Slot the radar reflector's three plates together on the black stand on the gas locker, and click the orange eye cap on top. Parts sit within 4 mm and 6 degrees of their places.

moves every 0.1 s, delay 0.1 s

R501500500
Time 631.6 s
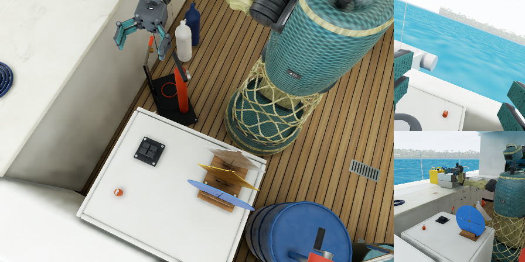C572 R460647355474507404403497525112e464703514

R501498500
R501493499e500493500
R501486499e500486500
R501480499e500480500
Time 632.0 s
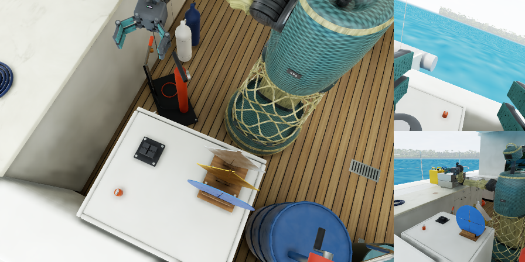C572 R459645355474507404403497525112e464702514

R501476500e500477500
R501470500e499473499
R501472500e499474499
R501478499e500478500
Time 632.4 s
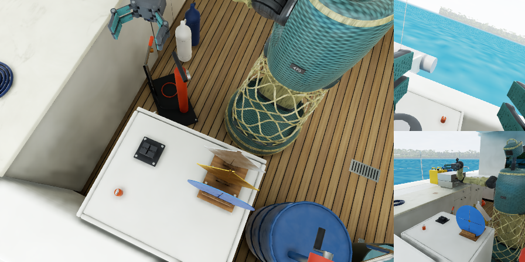C572 R460634355475507404403497525112e464692514

R500479499e500479500
R500478500e500479500
R501478500e500479500
R501480500e501479500
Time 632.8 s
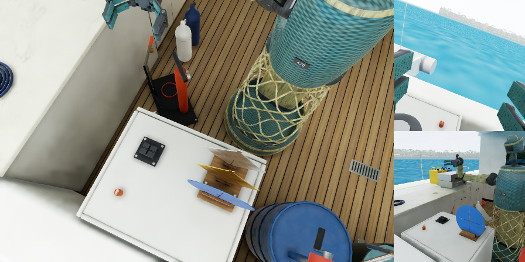C572 R460625355475507404403497525112e464683514

R501478500e501478500
R501477500e500478500
R501477499e500478500
R501480499e500479500
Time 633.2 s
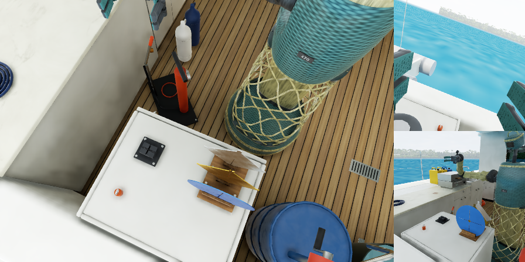C572 R460616355475507404403497525112e464673514

R501484500e501483501
R501491500e502488502
Re501495501
hold
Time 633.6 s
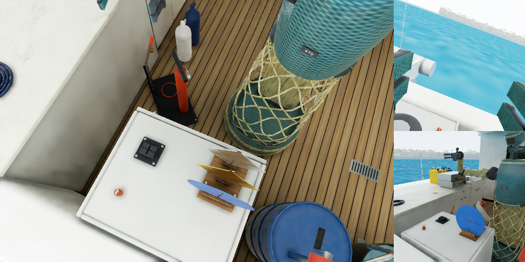C572 R460610355474507404403497525112e464666514

hold
hold
hold
R504498490500499500460
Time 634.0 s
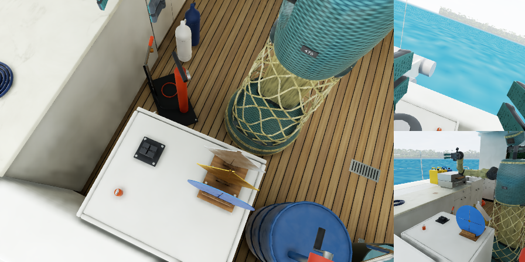C572 R460610355474507404403497525112e464666514

R507499478501498500460
R512503465504495501460
R516506458507492502460
R518509459509488503471
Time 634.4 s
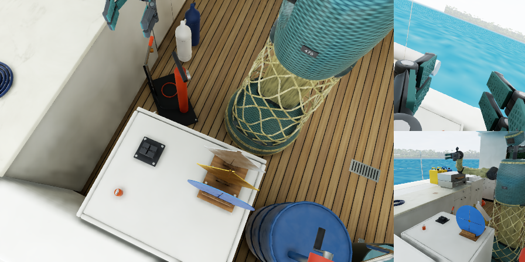C572 R463611344480510403402496520065e461657510

R517512463510486503500
R517515467510485503500
R517518469510485504500
R518521470510485504500
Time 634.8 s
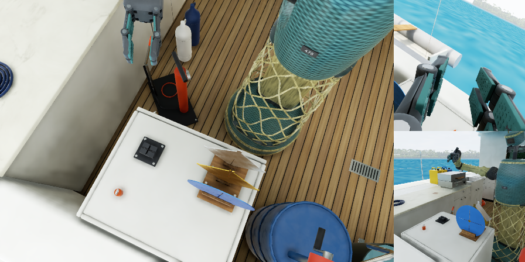C572 R470616329499524403401490499040e456641499

R519523472510485504500
R519526474510485504500
R518528476509485504500
R518529478509484504500
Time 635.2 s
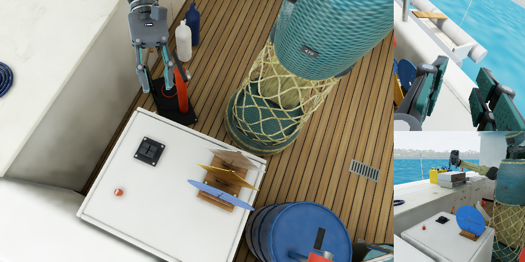C572 R478627317518538409404486475040e453630487

R519530479509484504500
R519532480509484504500
R519533481508484503500
R519534482508484503500
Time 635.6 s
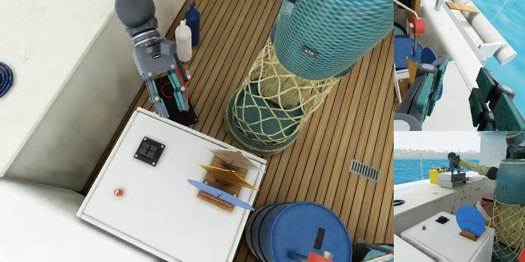C572 R486641308536551422414485451040e450624473

R519535483508484503500
R519535483508483503500
R519535483508483503500
R518536484507484503500
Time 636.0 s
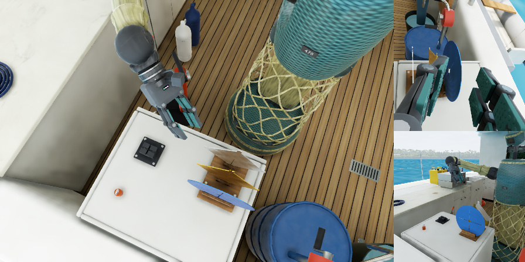C572 R494656301551561439429489430040e447623456

R518537484507484502500
R518537485507483502500
R519539485507484502500
R519541486506487501500
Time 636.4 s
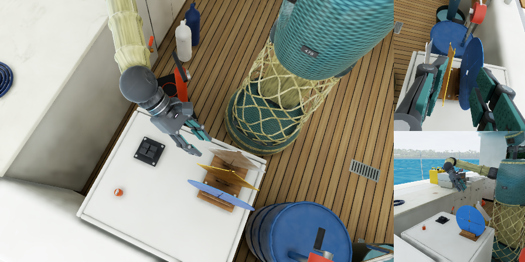C572 R501672294561568460449495414040e445625437

R519541487505491501500
R514533491503495501500
R509522495
R504510499
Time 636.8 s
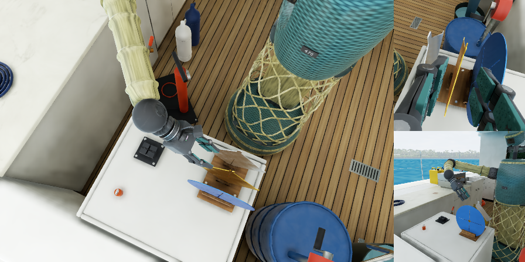C572 R508687289565571472460500408040e446629422

R502503501
hold
hold
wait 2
R503508498
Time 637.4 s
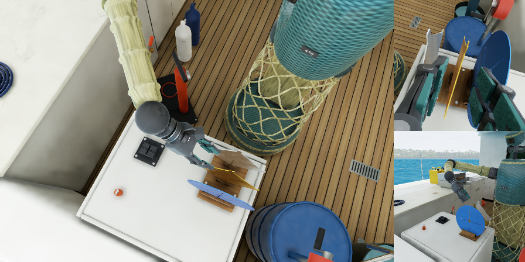C572 R508689289564571471460500408040e445630421

R506517497
R510526495500499499500
R512531494
R513535493
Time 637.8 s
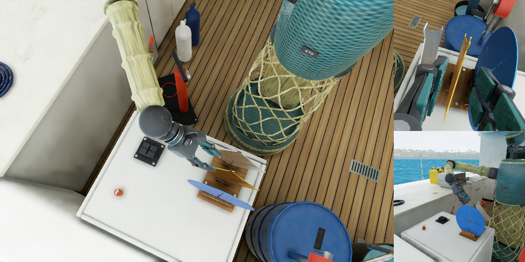C572 R510695288565571472460500408040e445633418

R512534494
R511530495e501509488
R510525496e501507490
R507518496e501506492
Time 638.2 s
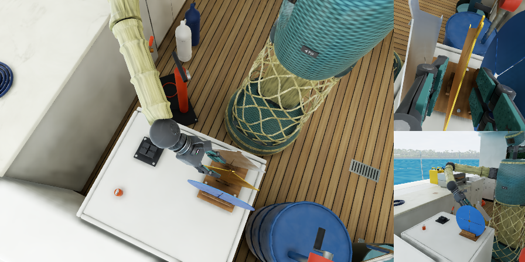C572 R515710285565570472461500408040e446639412

R505513498e500506496
R503507499e500503498
hold
hold
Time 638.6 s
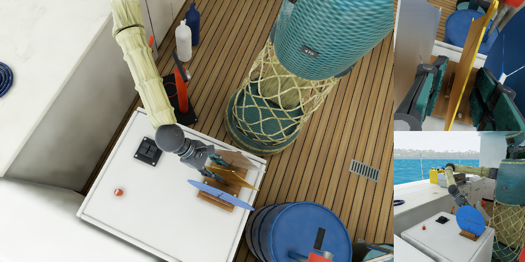C572 R518716284565570472460500408040e446641410

R500499500499500500460
R500499500
R500499500500500500500
hold
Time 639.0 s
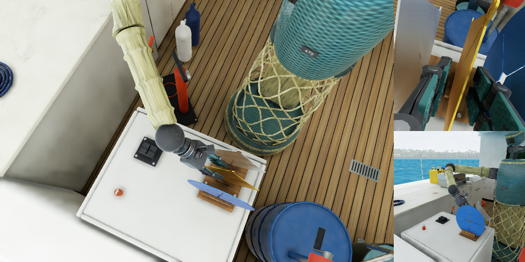C572 R517716284565570471460499408022e446641410

R502500501
hold
hold
hold
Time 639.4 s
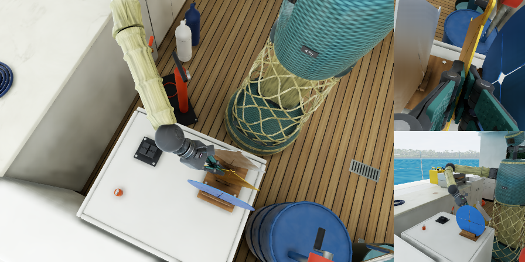C572 R517716284565570471460499408001e446641410

R501490501
R501479501
R497468503
R490471506
R475478510
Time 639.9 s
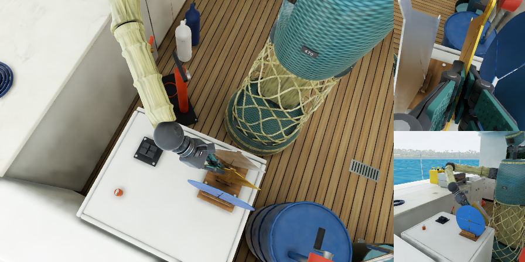C572 R517709284565571471460499408001e446638412

R461485515
R453490519e495502529
R451494520
R451496519
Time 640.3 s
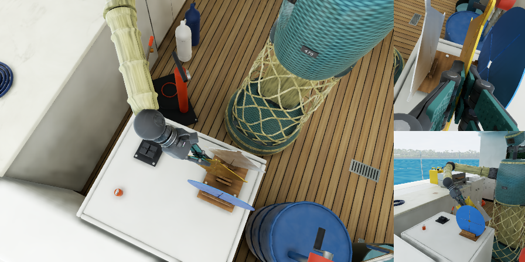C572 R502702290565570471460499408001e444637422

R450498518
R449498519
R450498520
R450499519
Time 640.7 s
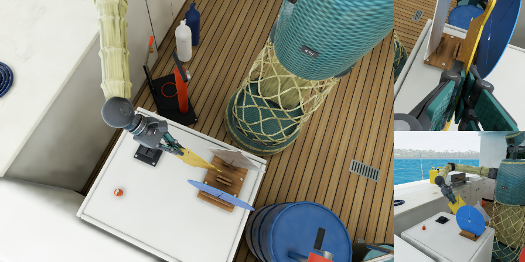C572 R480701299565570471460499408001e442640433

R450500519
R450500519
R451501519
R455503517501500500500
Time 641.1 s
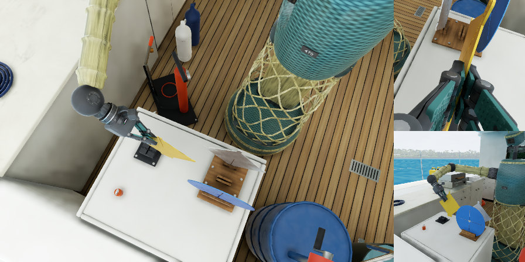C572 R458700307565570471460499408001e442642441

R462505514
R474508508
R487509504
R497507501
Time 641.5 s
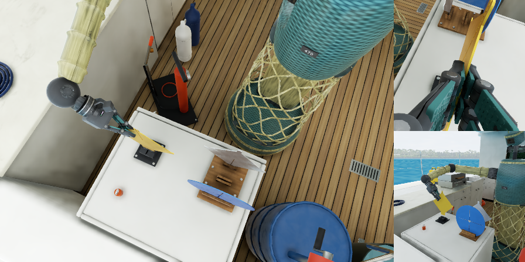C572 R442702314566570472460500408001e442645442

R500502500
hold
hold
hold
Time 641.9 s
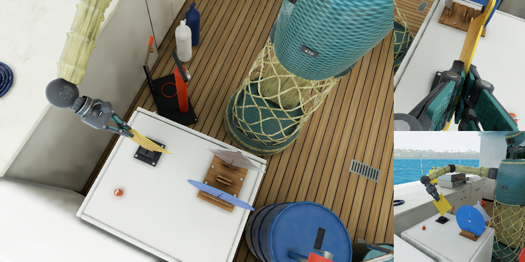C572 R440704314565570472460500408001e442645442

hold
R502499500
hold
hold
R501499499
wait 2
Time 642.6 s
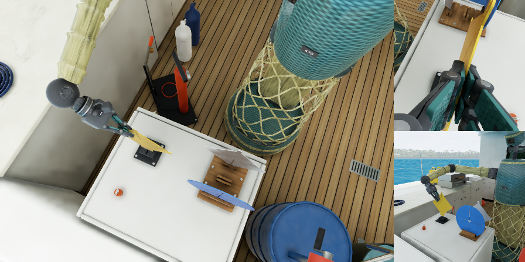C572 R441704314565570472460500408001e442645442

R501503501
R501508501500500499500
R500510501
R500510500
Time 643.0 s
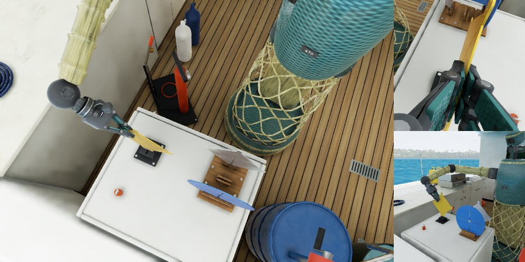C572 R441706314566570472460500408001e442646442

R501510500
R501510500
R501511500
R501511500
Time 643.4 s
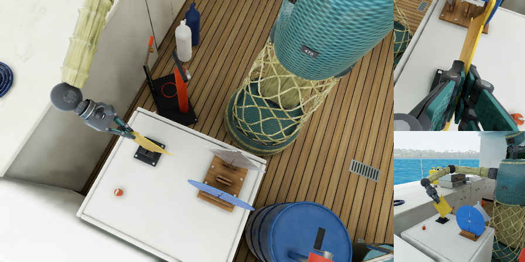C572 R441711314566570472460501408001e441648441

R501511500
R501509500
hold
R501501500
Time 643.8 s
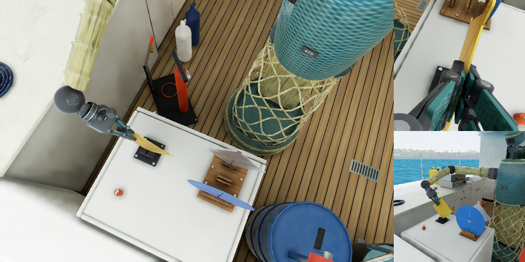C572 R441716314566570472460501408001e441649441

hold
hold
R501501500500500500534
hold
hold
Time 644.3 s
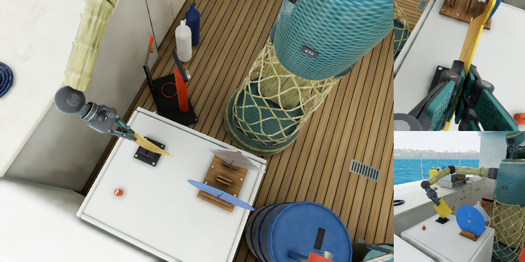C572 R441716315566570472460500408008e441650441

hold
hold
R501499499
R499494500
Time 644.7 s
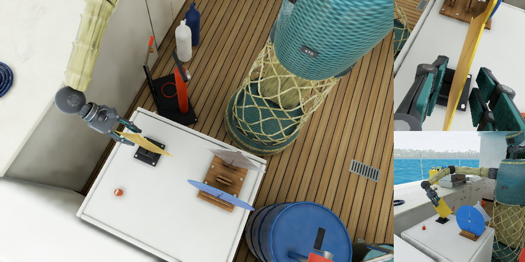C572 R441716315566570472460500408040e441650441

R494486502
R491476504
R491466505
R498458501
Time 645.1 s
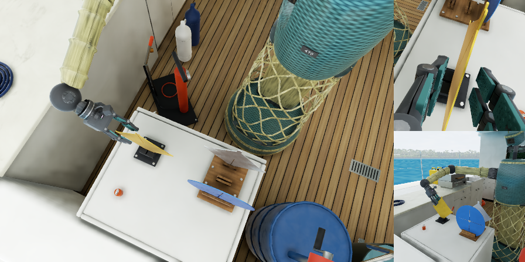C572 R438711315566570472460500408040e441648442

R511455495
R524456490
R533461487
R540468486
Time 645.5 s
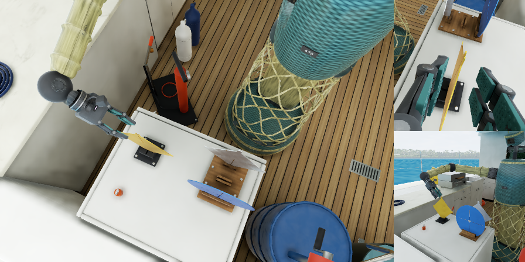C572 R442693314566570472460500408040e442642443

R546475488500500500500
R549482490
R552488493500500500500
R553493494
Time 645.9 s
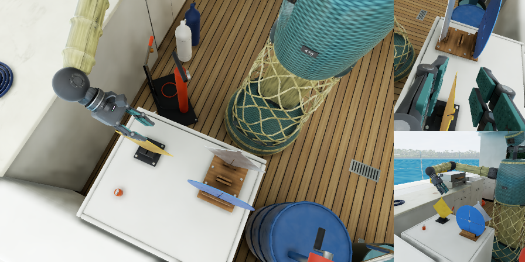C572 R460682309565570472460500408040e443636443

R553496495499500500500
R553500496e502490498
R554502497e502490495
R554503497500500500500e501494493
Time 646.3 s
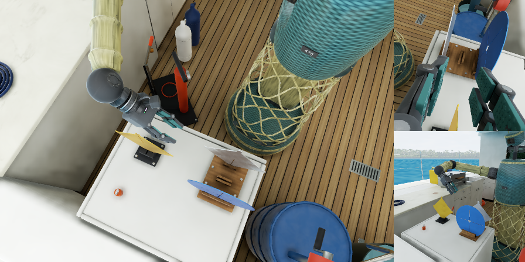C572 R483680307565570471460500408040e444633443

R553506497
R550509497
R546514497
R536516496
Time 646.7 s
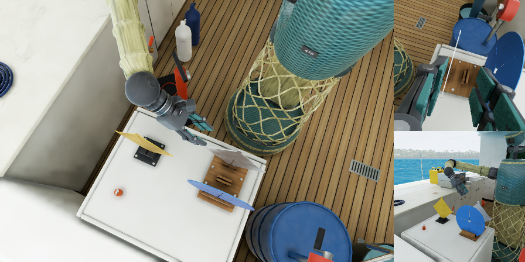C572 R505683305565571472460500408040e444630438

R522517496
R510514497
hold
hold
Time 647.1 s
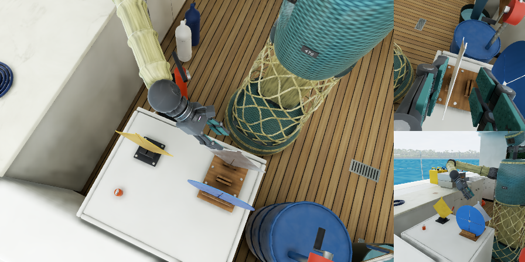C572 R516689304565571472460500408040e444631434

hold
hold
R504511498500500501500
R508523497
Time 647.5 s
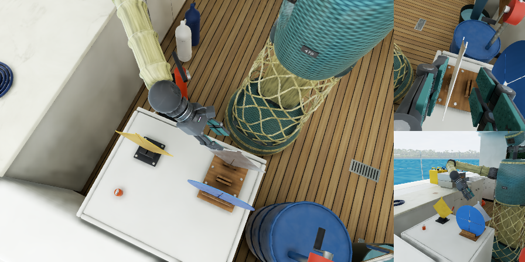C572 R516690304565571471460500408040e444631434

R512534495
R513540493
R514541493
R512537494
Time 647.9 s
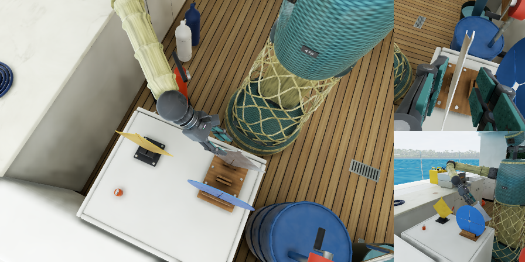C572 R520703302564571472460499408040e444635428

R510527496
R506518498
R503509499
hold
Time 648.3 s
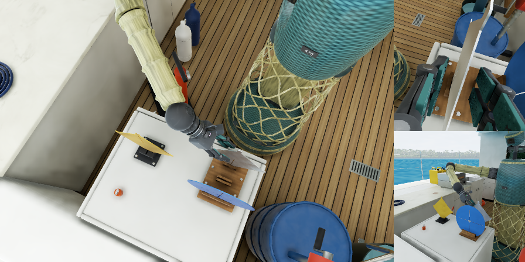C572 R524715300564571472460499408040e444640422

hold
R501499500499500500460
hold
hold
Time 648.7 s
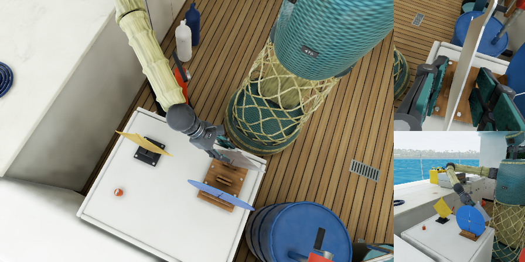C572 R525716300564571471460499408040e444640422

hold
hold
hold
hold
hold
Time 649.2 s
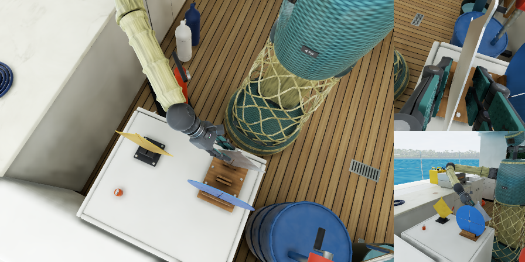C572 R525716300564571471460499408019e444640422

hold
hold
R501489500
R500477500
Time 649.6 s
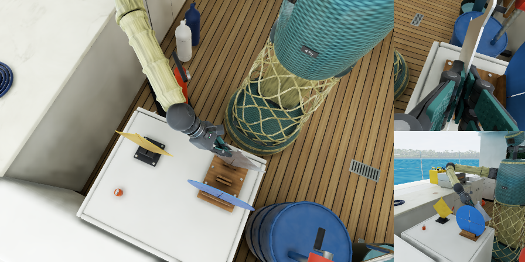C572 R524716300564571471460499408001e444640422

R494461502500502501500
R488456504500505500500e501478521
R480458506500511499500
R474465508500516499500
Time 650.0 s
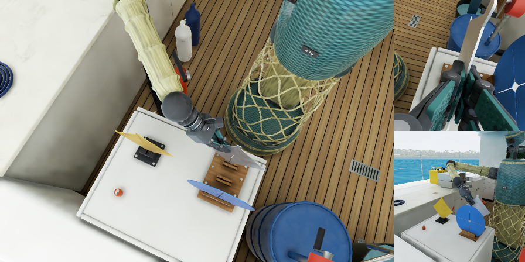C572 R521700301562571467455498411001e444633427

R472471509500519500500
R474473509500520500500
R475475508500520500500
R475477508500519500500
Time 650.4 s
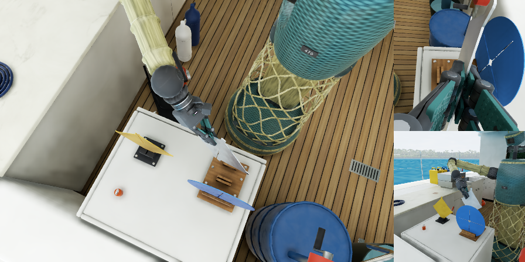C572 R509688305551571451432499427001e445626443

R474477509500519500500
R475477509500519500500
R475477509500519500500
R475478508500519500500
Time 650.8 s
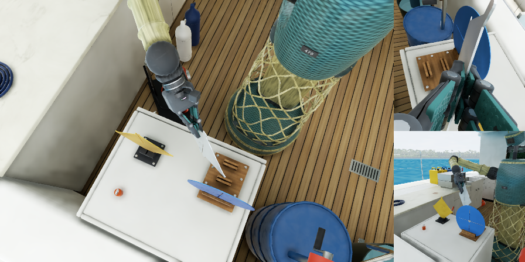C572 R498678308535571439414499449001e448620457

R476478508500520500500
R475478508500520500500
R475478508500520500500
R476478507500519500500
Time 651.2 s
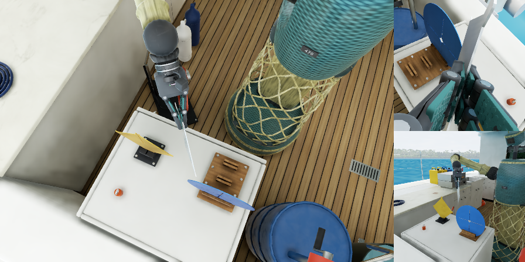C572 R487669312517570431403500476001e451614467

R476478506500519501500
R475478506500520501500
R475478506500520500500
R475479506500520500500
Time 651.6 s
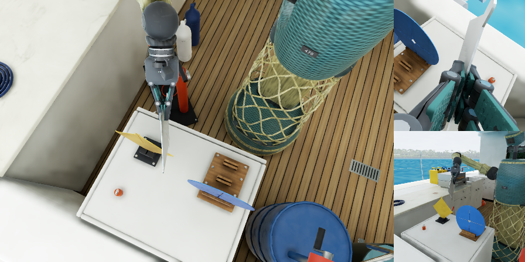C572 R476660315497570429400500505001e455609473

R473479506500520501500
R472480506501519501500
R470481506501516500500
R469485505500512500500
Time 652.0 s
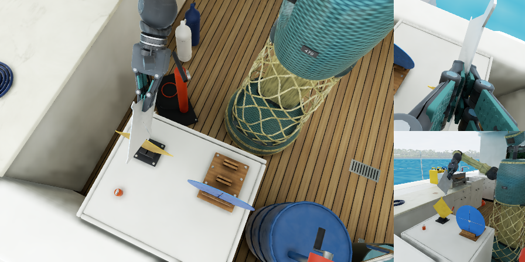C572 R464651318477571433405500532001e458604475

R477495504
R487505503500502501500
R495506501
hold
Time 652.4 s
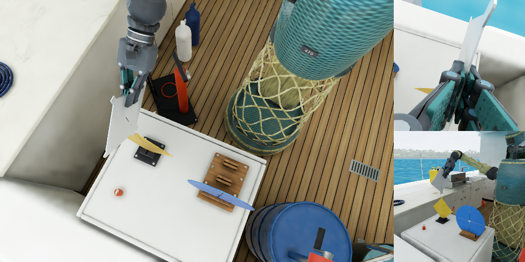C572 R455650320472571435408500540001e458604476

hold
hold
R501505500500501500500
R501510501
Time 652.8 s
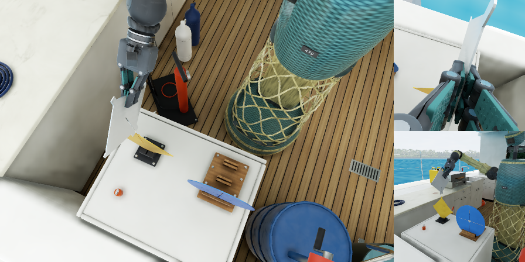C572 R456651320472571435408500540001e458604476

R501512500
R501511500
R501512500
R501514500
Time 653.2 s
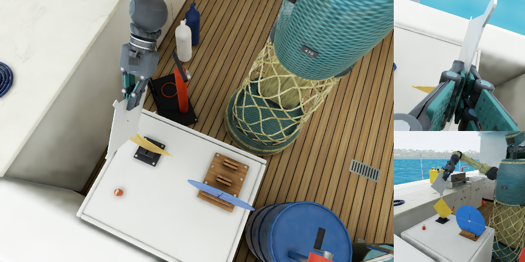C572 R455656320471571435409500541001e457605476

R501521500
R501529500
R501535500
R501537500
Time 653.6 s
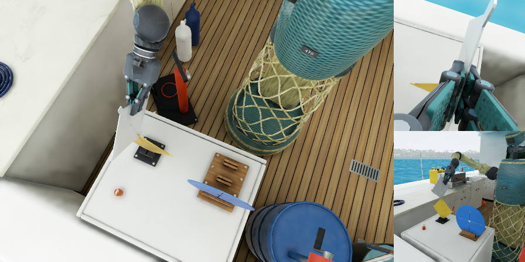C572 R455666320471571435409500541001e456608475

R501538500
R501537500
R501531500
R501526500
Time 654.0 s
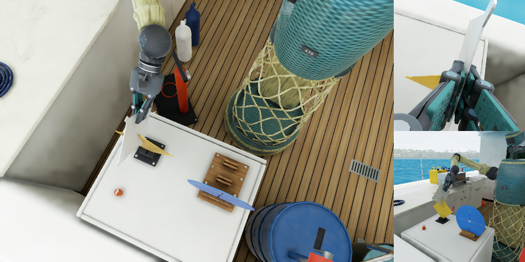C572 R455683320471571435409500541001e453613472

R501526500
R501530500
R501534500
R501537500
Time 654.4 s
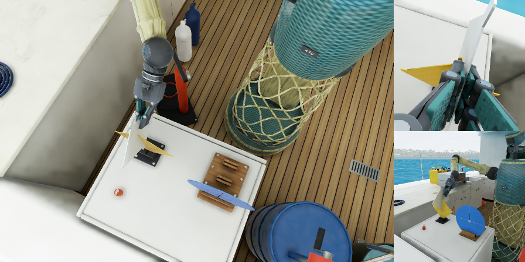C572 R455695320471571436409500541001e451617469

R501536501
R501531501
R501524500
R501518500
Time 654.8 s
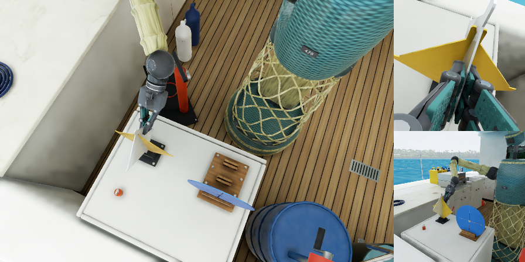C572 R455710320471571436409500541001e448623465

R501514500
R501511500
R501507500
hold
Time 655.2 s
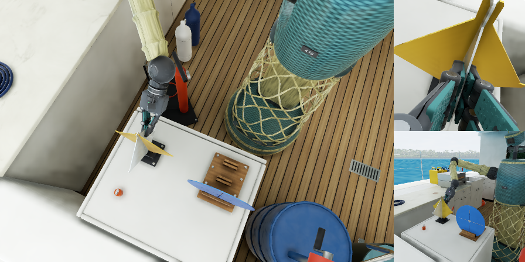C572 R455716320471571435409500541001e447626463

hold
hold
R500501500501501500534
hold
R501500499500500500500
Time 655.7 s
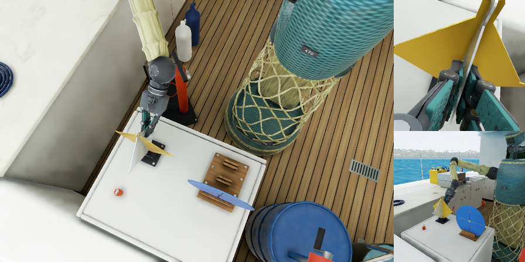C572 R455716320470571436409499542014e447626463

hold
hold
hold
R502495502
R504486507
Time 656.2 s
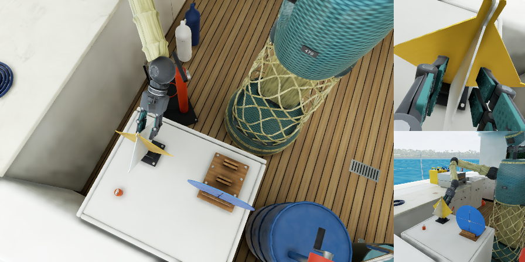C572 R455716320470571436409500541040e447626463

R508475511499498500500
R514467513498495501500
R519468508497491501500
R522476499495486502500
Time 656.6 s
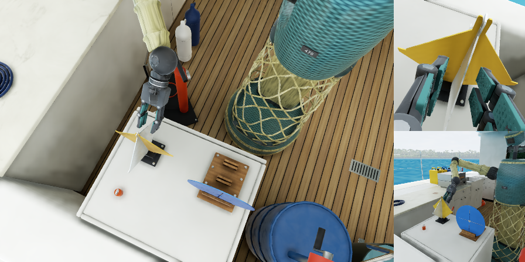C572 R459707324472569434408500538040e449625471

R523487489493483502500
R523495484493482501500
R522499482493482501500
R522502480494482500500
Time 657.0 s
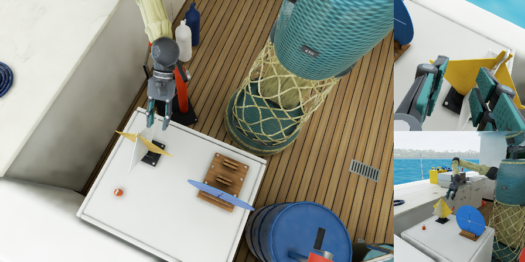C572 R468700321487563423401500516040e450626476

R522505479494481500500
R521505478495481500500
R519504478496482499500
R517501479497483499500
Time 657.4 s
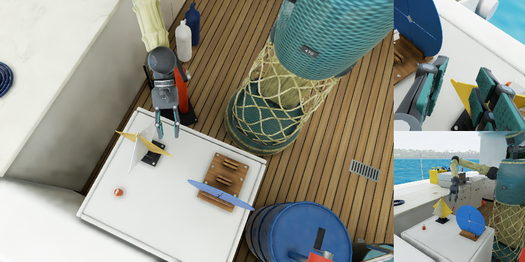C572 R477702312508556418401499489040e449620467

R516499480498484500500
R515496480499485500500
R514494480501484500500e525448440
R513492479502483500500e529452438
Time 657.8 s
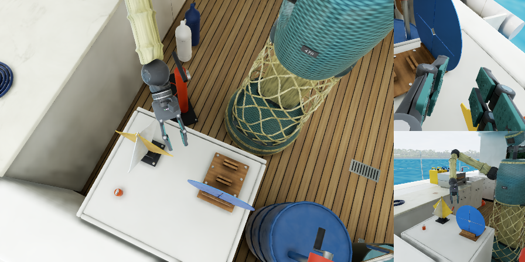C572 R484701303528553420406499466040e455600445

R513489478502482501500e532457439
R511485478502482502500
R509482480503481502500
R507480481504481503500
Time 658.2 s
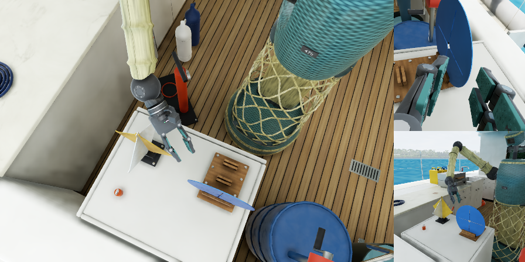C572 R489696294547555431418499443040e468581420

R505479482504482504500
R505479483504482505500
R504479484504482505500
R504479482504483506500
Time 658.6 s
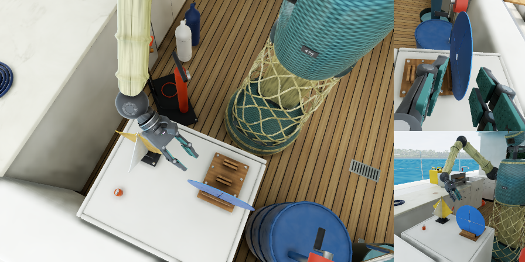C572 R491688287560562450437499422040e482572401

R505478478504484506500
R508484477503487505500
R511494478501492503500
R511506483500496501500
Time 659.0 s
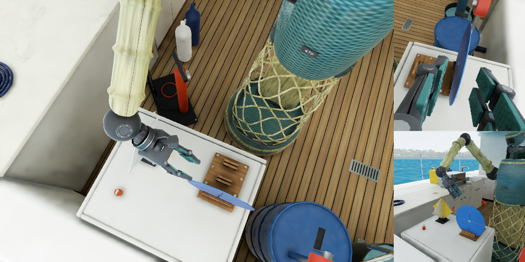C572 R493679278564570468457499410040e492569387

R509514490
R506513495
hold
R501501500
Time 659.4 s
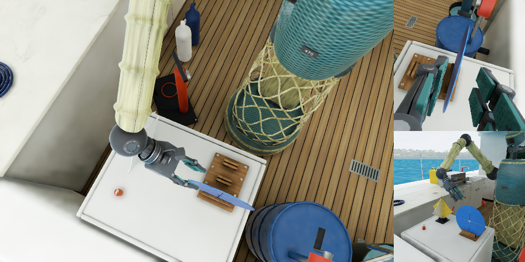C572 R497683273565570471460499408040e493572381

hold
hold
hold
hold
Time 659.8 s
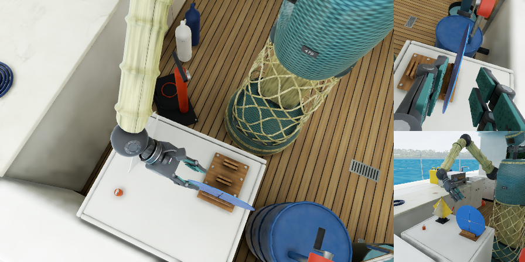C572 R497684273565570471460499408040e493572381

R500499501
hold
hold
hold
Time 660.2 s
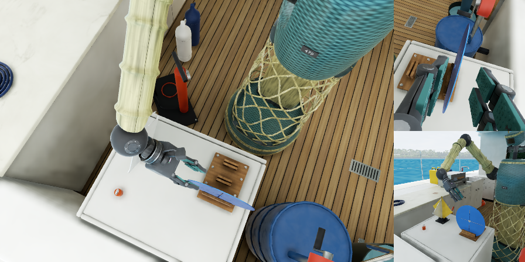C572 R497683273565570471460499408040e493572381

R504511498
R509523496
R513534493
R515540492
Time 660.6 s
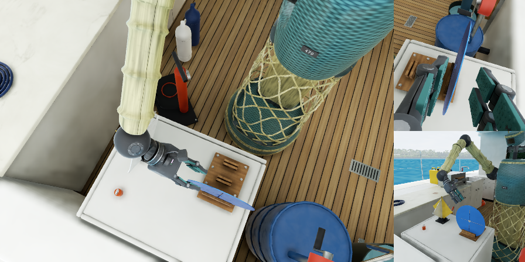C572 R499688272565570471460499408040e492574379

R515541493
R514536495
R510527496
R507518497
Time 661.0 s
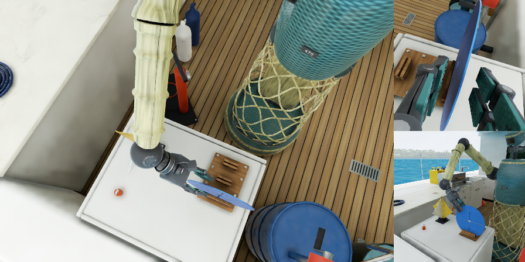C572 R505705269565570471460499408040e490583371

R503509499
hold
R500500500
R501499500500500500460
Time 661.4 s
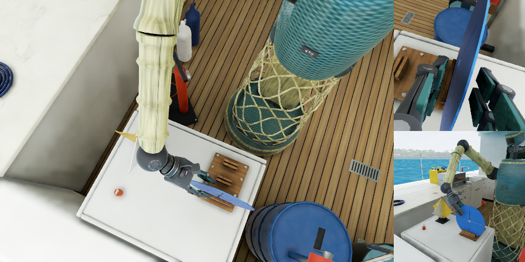C572 R506710268565570471460499408040e489586369

hold
R500500500
hold
hold
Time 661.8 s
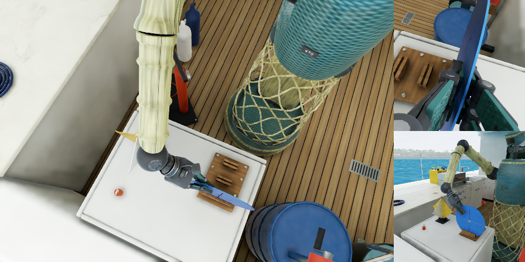C572 R507710268565570471460499408001e489586369

hold
R500500500500500501500
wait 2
R500489500
R500476500
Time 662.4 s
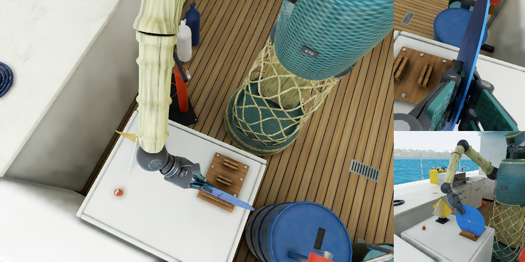C572 R507710268565570471460499409002e489586369

R500460502498500501500
R499451505494499502500
R494451511489499504500
R489460517485500505500
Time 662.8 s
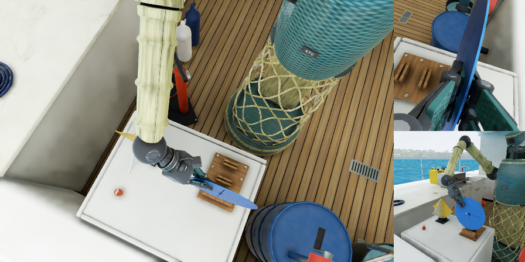C572 R506693270562571467460493409002e493576376

R484471522483500506500
R480480524482500507500
R477488525482500506500
R475494526482499506500
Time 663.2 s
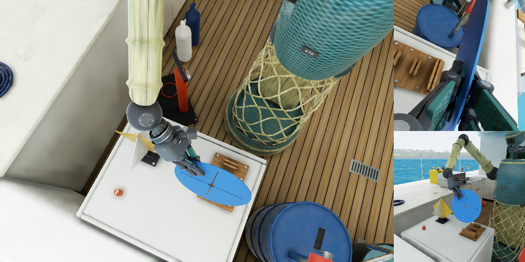C572 R498682279554567449462466414002e485569398

R473499527482499506500
R473501527482500506500
R474501527482500506500
R474500527482500507500
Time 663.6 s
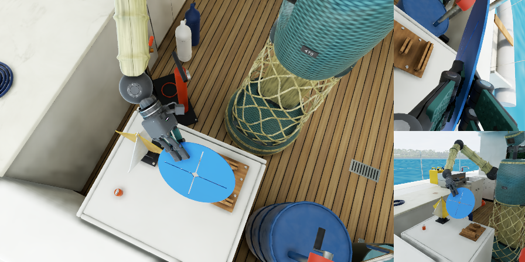C572 R487682291548556433467441426002e469579424

R474501527482500507500
R475501527481500507500
R474501526481500507500
R474501526482500507500
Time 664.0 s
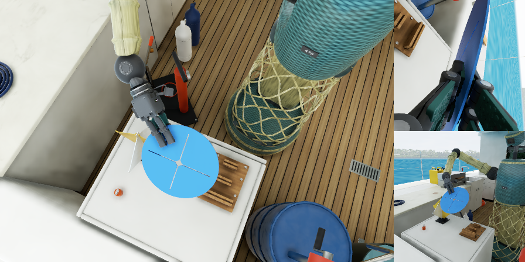C572 R475682302542542420475420445002e455599451

R474500524482500507500
R475501523481500507500
R474501524481500507500
R473502524482500507500
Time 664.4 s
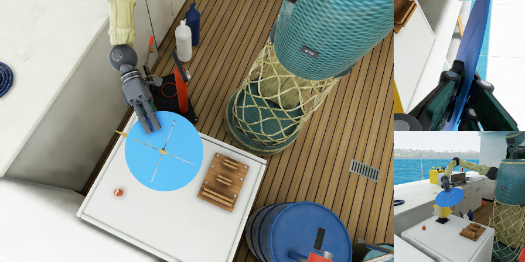C572 R464683313539524411485406468002e450626474

R473502523482501507500
R473503523482501507500
R470505524484501506500
R470508523487500505500
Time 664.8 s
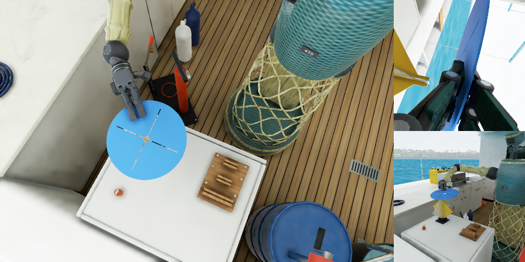C572 R451685323537504407495400494002e451646489

R479511516
R490513507497500501500
R498508501
hold
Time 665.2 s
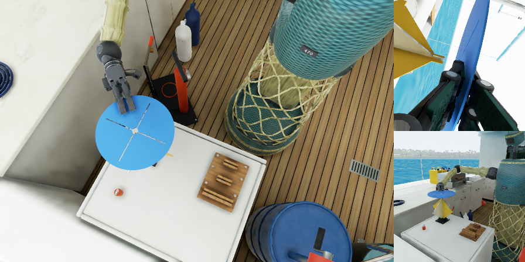C572 R443690330537497407499400503002e452652492

hold
hold
R502499500
hold
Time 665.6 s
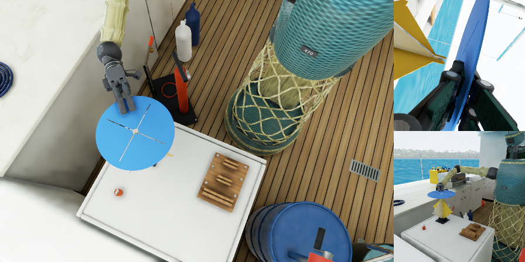C572 R443690329537498407499400502002e452651492

hold
R500499501
R501499500499501500500
hold
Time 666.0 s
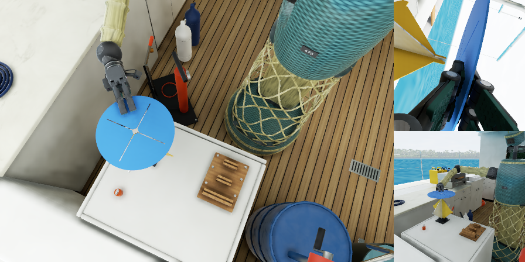C572 R443690330537497407499400502002e452652492

R502499500499500500500
hold
R501501500
R501506500
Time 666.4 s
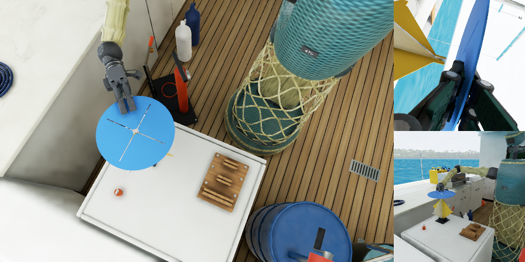C572 R443690329536497407499400503002e452652492

R501510501
R501511500
R501510500
R501511500
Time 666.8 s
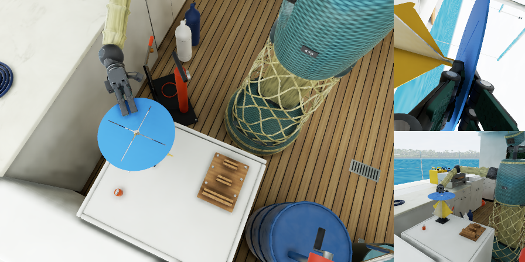C572 R443695330536497407499400503002e452652491

R501513500
R501518499
R501525499
R501531500
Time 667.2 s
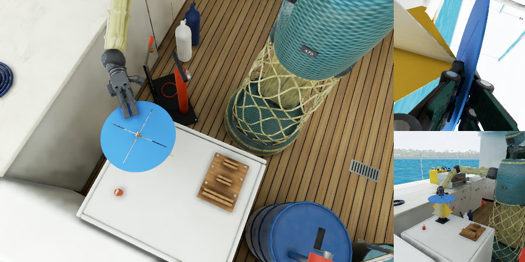C572 R443702330536497407499400503002e451652489

R501534500
R501534500
R501530500
R501524499
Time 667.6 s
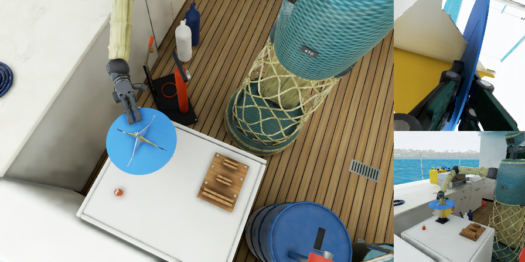C572 R443717330536497407499400503002e448654482

R501518499
R501514500
R502508500
hold
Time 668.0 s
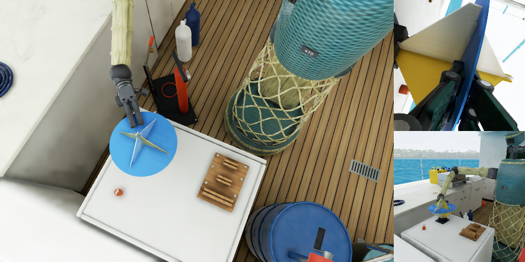C572 R443725330536497407499400503002e447656478

hold
R501500500500499500520
hold
hold
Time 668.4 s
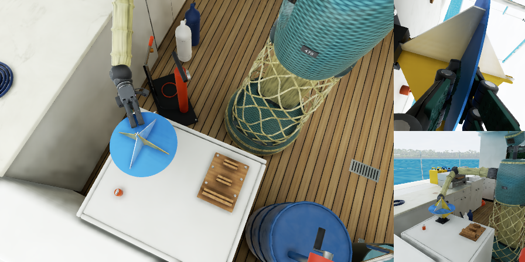C572 R443725330537497407500400503021e446656477

hold
R500499501
R497499510
R492500521500500500534
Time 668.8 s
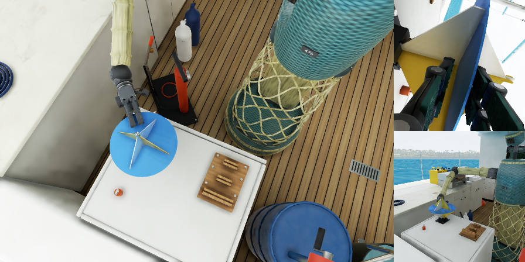C572 R443725330537497407499400503026e446656477

R487500534
R483501543502500499500
R477500544505501497500
R474498537508501496500
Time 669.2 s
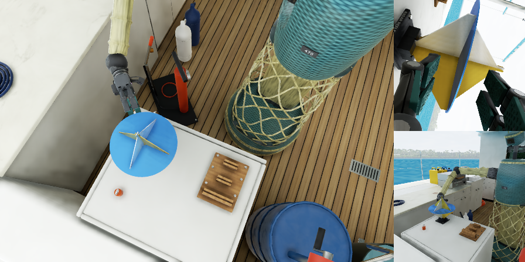C572 R436726346536499407498400501060e450657489

R470497520511501494500
R468495502513501493500
R469493483515501492500
R473492471517501492500
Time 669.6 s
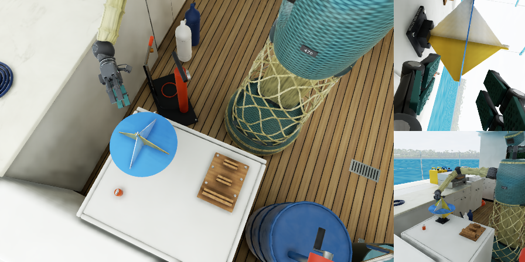C572 R423724352535510407488402485060e454657497

R477491463517501492500
R481491459517502492500
R484491457518502491500
R487492457518502491500
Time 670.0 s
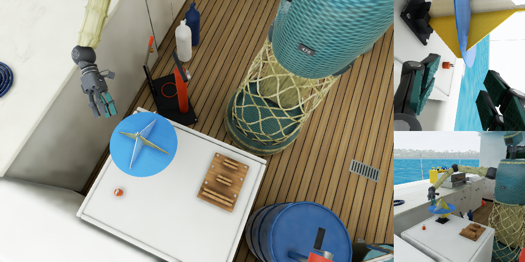C572 R412721338536528411475411462060e448647480

R488493457517502492500
R489495457517502492500
R489495456518502492500e497481432
R489496455518503491500e501486431
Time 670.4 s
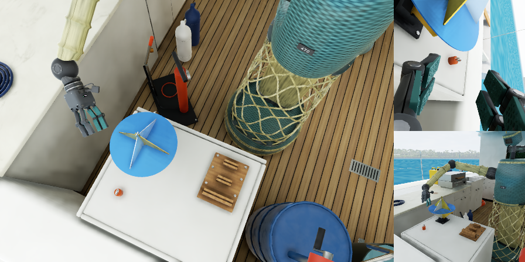C572 R405718320540545420463428442060e444632453

R491498457517503491500
R493500457517502491500
R496503458517502491500
R499506459517502491500
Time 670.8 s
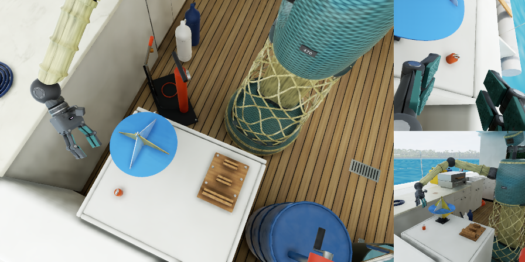C572 R403717300545558432453451427060e446625422

R504510462516502491500
R512514465516502491500
R523516466516502492500
R531517467516502492500
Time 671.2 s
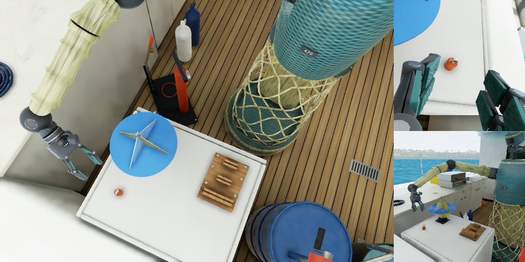C572 R406721284552567447446477419060e453631394

R533522469514502493500
R530526471511501495500
R520526481506501497500
R512521490
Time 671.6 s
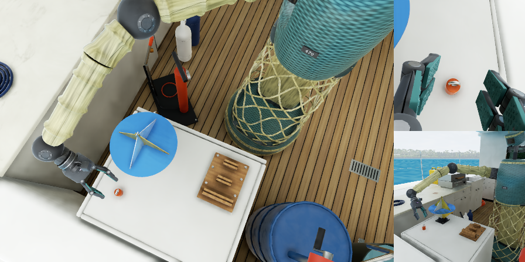C572 R419731271558571459444498417060e460639375

R505510497500500500500
R503502499
hold
hold
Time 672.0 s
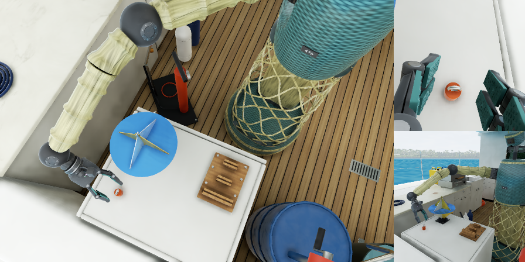C572 R421735269558571459443499418060e462643372

hold
hold
R500498500
hold
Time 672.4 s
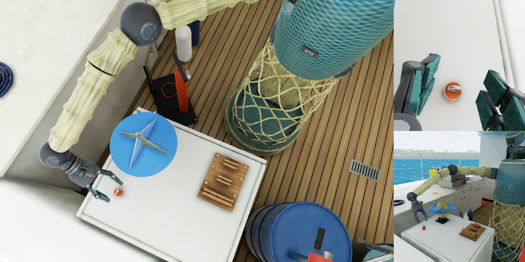C572 R421736269558570459443499418060e462643372

hold
hold
R503509499
R505519497
R507528495
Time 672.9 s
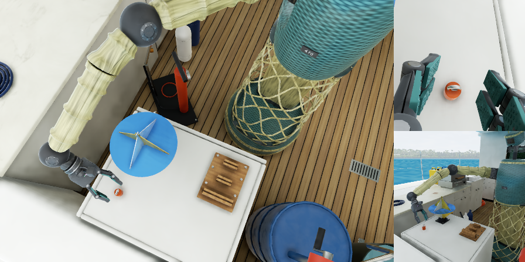C572 R421736269558571459443499418060e462644372

R507529494
R506524496500501500500
R504515497
R503507498
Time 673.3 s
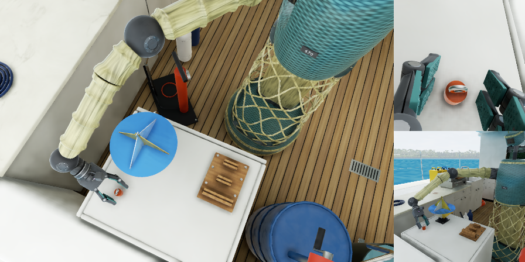C572 R423748267558570459443499418060e463652369

R502502499500500500500
hold
R501500500500500500460
R500499500500500500460
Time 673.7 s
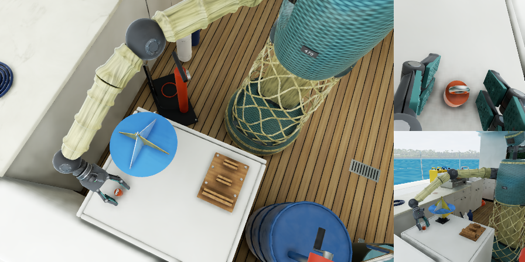C572 R424750267558570459443499418060e463654368

R500499500500500500460
R501499500500500500461
R501500500
hold
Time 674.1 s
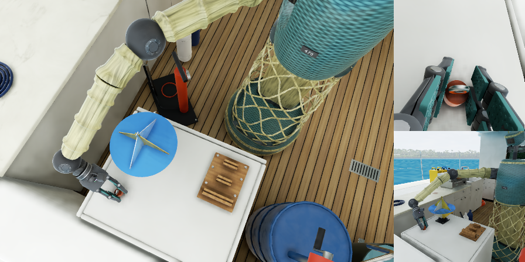C572 R424750267558570459443499418027e463654368

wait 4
R501500499
hold
hold
hold
R501491500
R501479501
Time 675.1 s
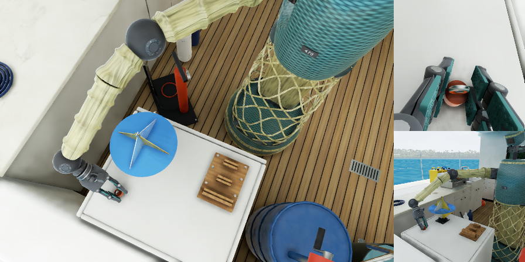C572 R424750267558570459443499418027e463654368

R501464503
R503455505
R504449507500501500500
R505448509
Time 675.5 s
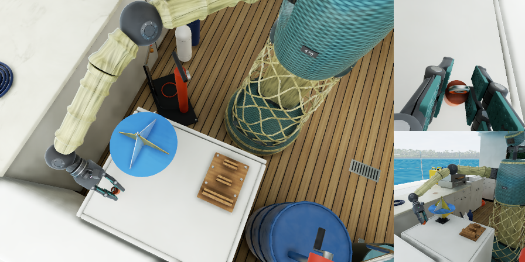C572 R425735268558570458442499418027e462642371

R507448512
R510450516500500500500
R514453522501501500500
R518456526e500453536
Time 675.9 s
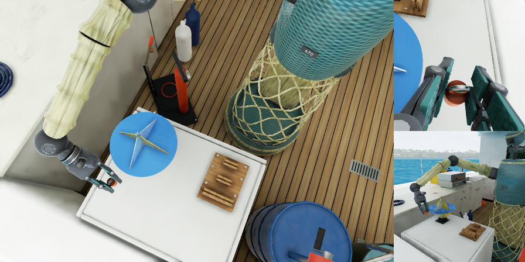C572 R428713274557570457441498419027e462621381

R520460530500501499500e501455539
R522464532500501499500e504457539
R523466534
R525467535501500500500
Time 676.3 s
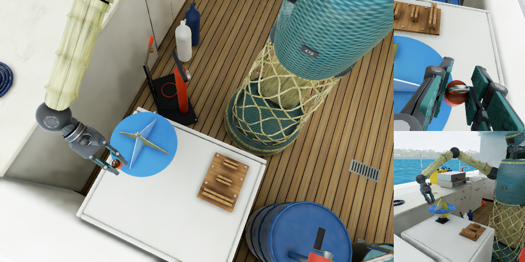C572 R437697287556570456439499421027e463600397

R526469536
R526472536
R523477533500500499500
R519483527
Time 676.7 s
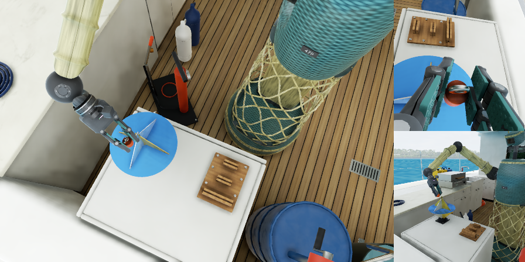C572 R448684302556570456439499421027e467584415

R512494518
R506503509
hold
R501502500
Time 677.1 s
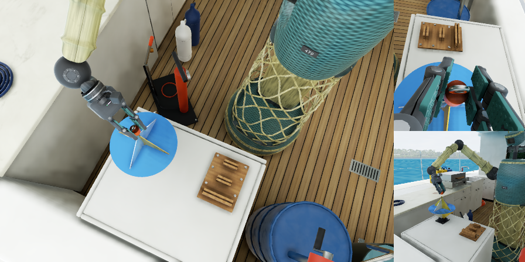C572 R452682309556570456439499421027e469579424

hold
R501499500
hold
hold
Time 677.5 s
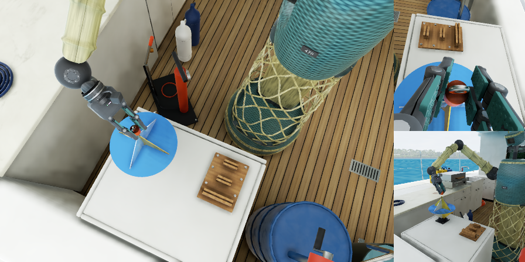C572 R452683309556570456439499421027e469579424

hold
R500500499
hold
hold
R501499500
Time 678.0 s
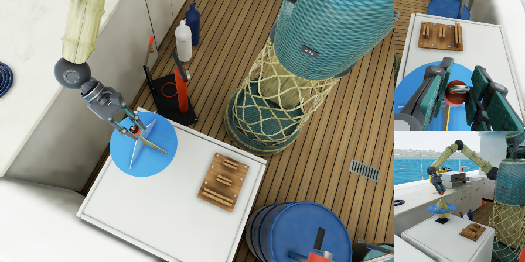C572 R452683308556570456439499421027e469579423

hold
R501502500
R500508501
R500512501501500501500
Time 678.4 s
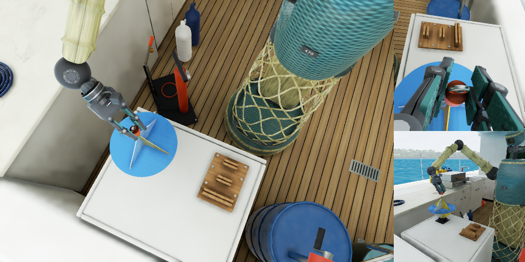C572 R452683309556570456439499421027e469579423

R500513501
R501512500
R501512500
R500513500
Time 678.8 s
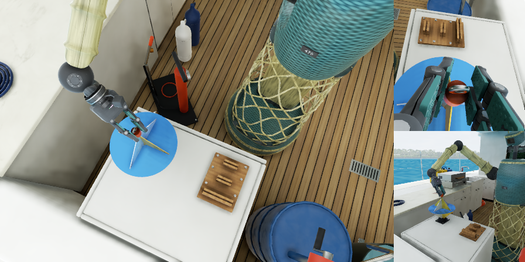C572 R452688309556570456439499421027e467581422

R500513500e493509500
R501510500e494508501
R501508500e496506499
R501511500e497506497
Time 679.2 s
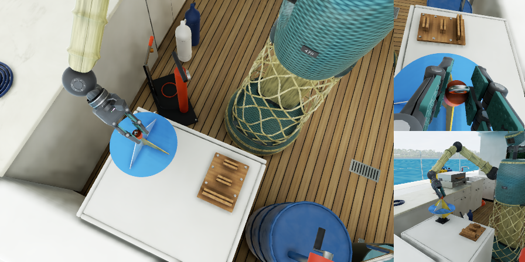C572 R452693309556570456439499421027e465584422

R501514500e497507496
R500516500e497507497
Re496507497
R500513500
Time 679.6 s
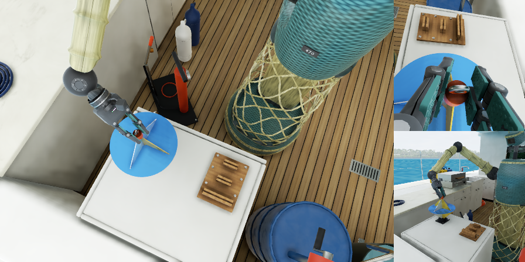C572 R452693309556571456439499421027e465585421

R500507500
R500502500
R501497500
R501495500
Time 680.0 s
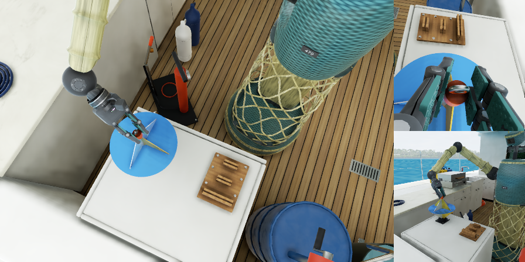C572 R452693309556570456439499421027e465585422

R501494500
hold
hold
hold
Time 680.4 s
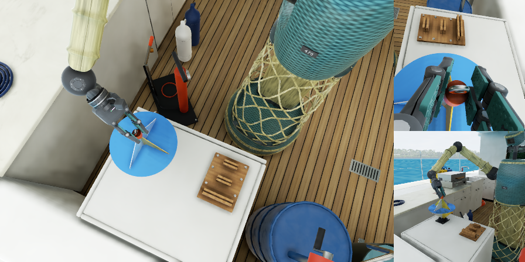C572 R452692309556570456439499421027e466584422

hold
R501501500
R501503500
hold
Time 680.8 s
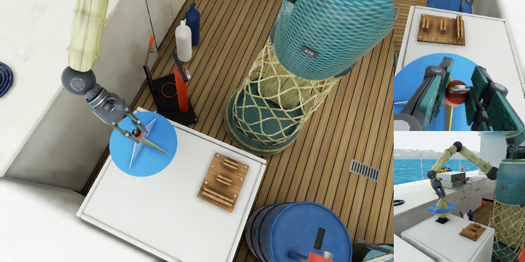C572 R452692309556570456439499421027e466584422

R501500500500500500529
hold
hold
hold
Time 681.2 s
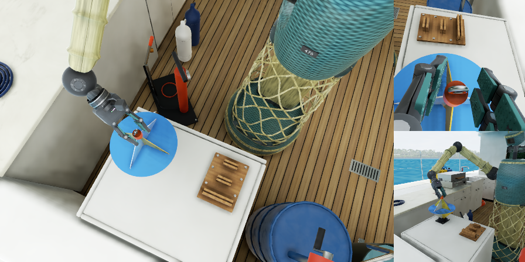C572 R452693309556570456439499421055e466584421

R500499501
R498491502
R496481503
R494470505
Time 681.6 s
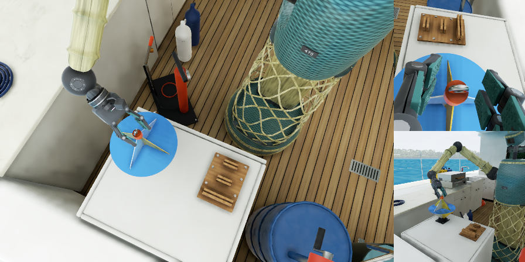C572 R451692309556570456439499421056e466583422

R491463508
R488461510
R487462510
R487463510
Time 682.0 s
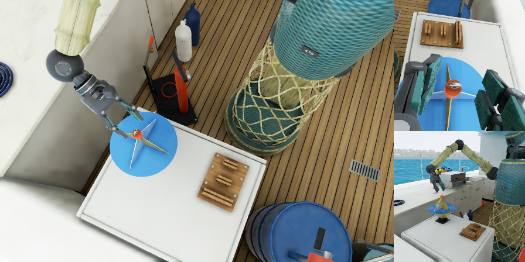C572 R447677312556570456439499421056e470577427

R487464510
R489472509
R492480506
R497490502
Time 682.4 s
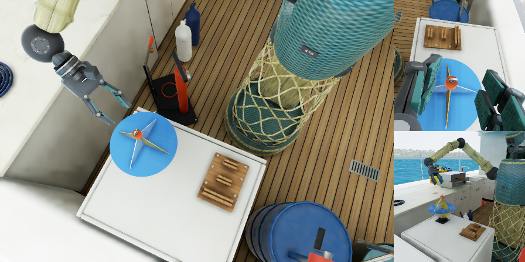C572 R442663317556570456439499421056e473573432

hold
hold
hold
hold
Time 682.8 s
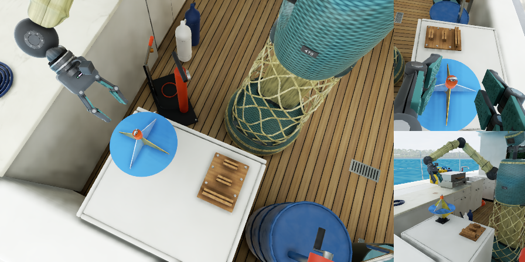C572 R441660317556570456439499421056e473572432

hold
hold
hold
hold
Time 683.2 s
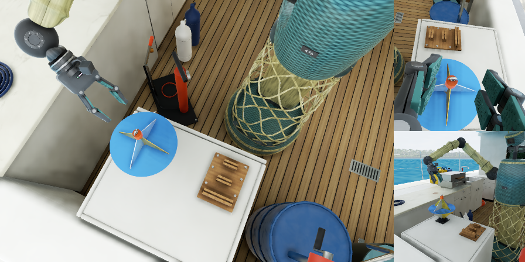C572 R441660317556570456439499421056e473572432

hold
hold
hold
hold
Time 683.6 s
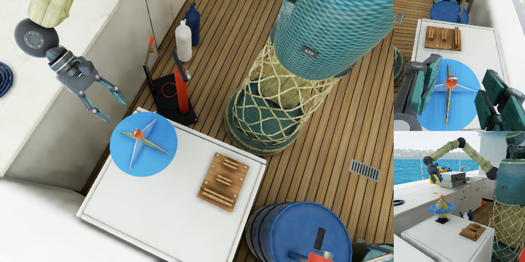C572 R441660318556570456439499421056e473572432

done
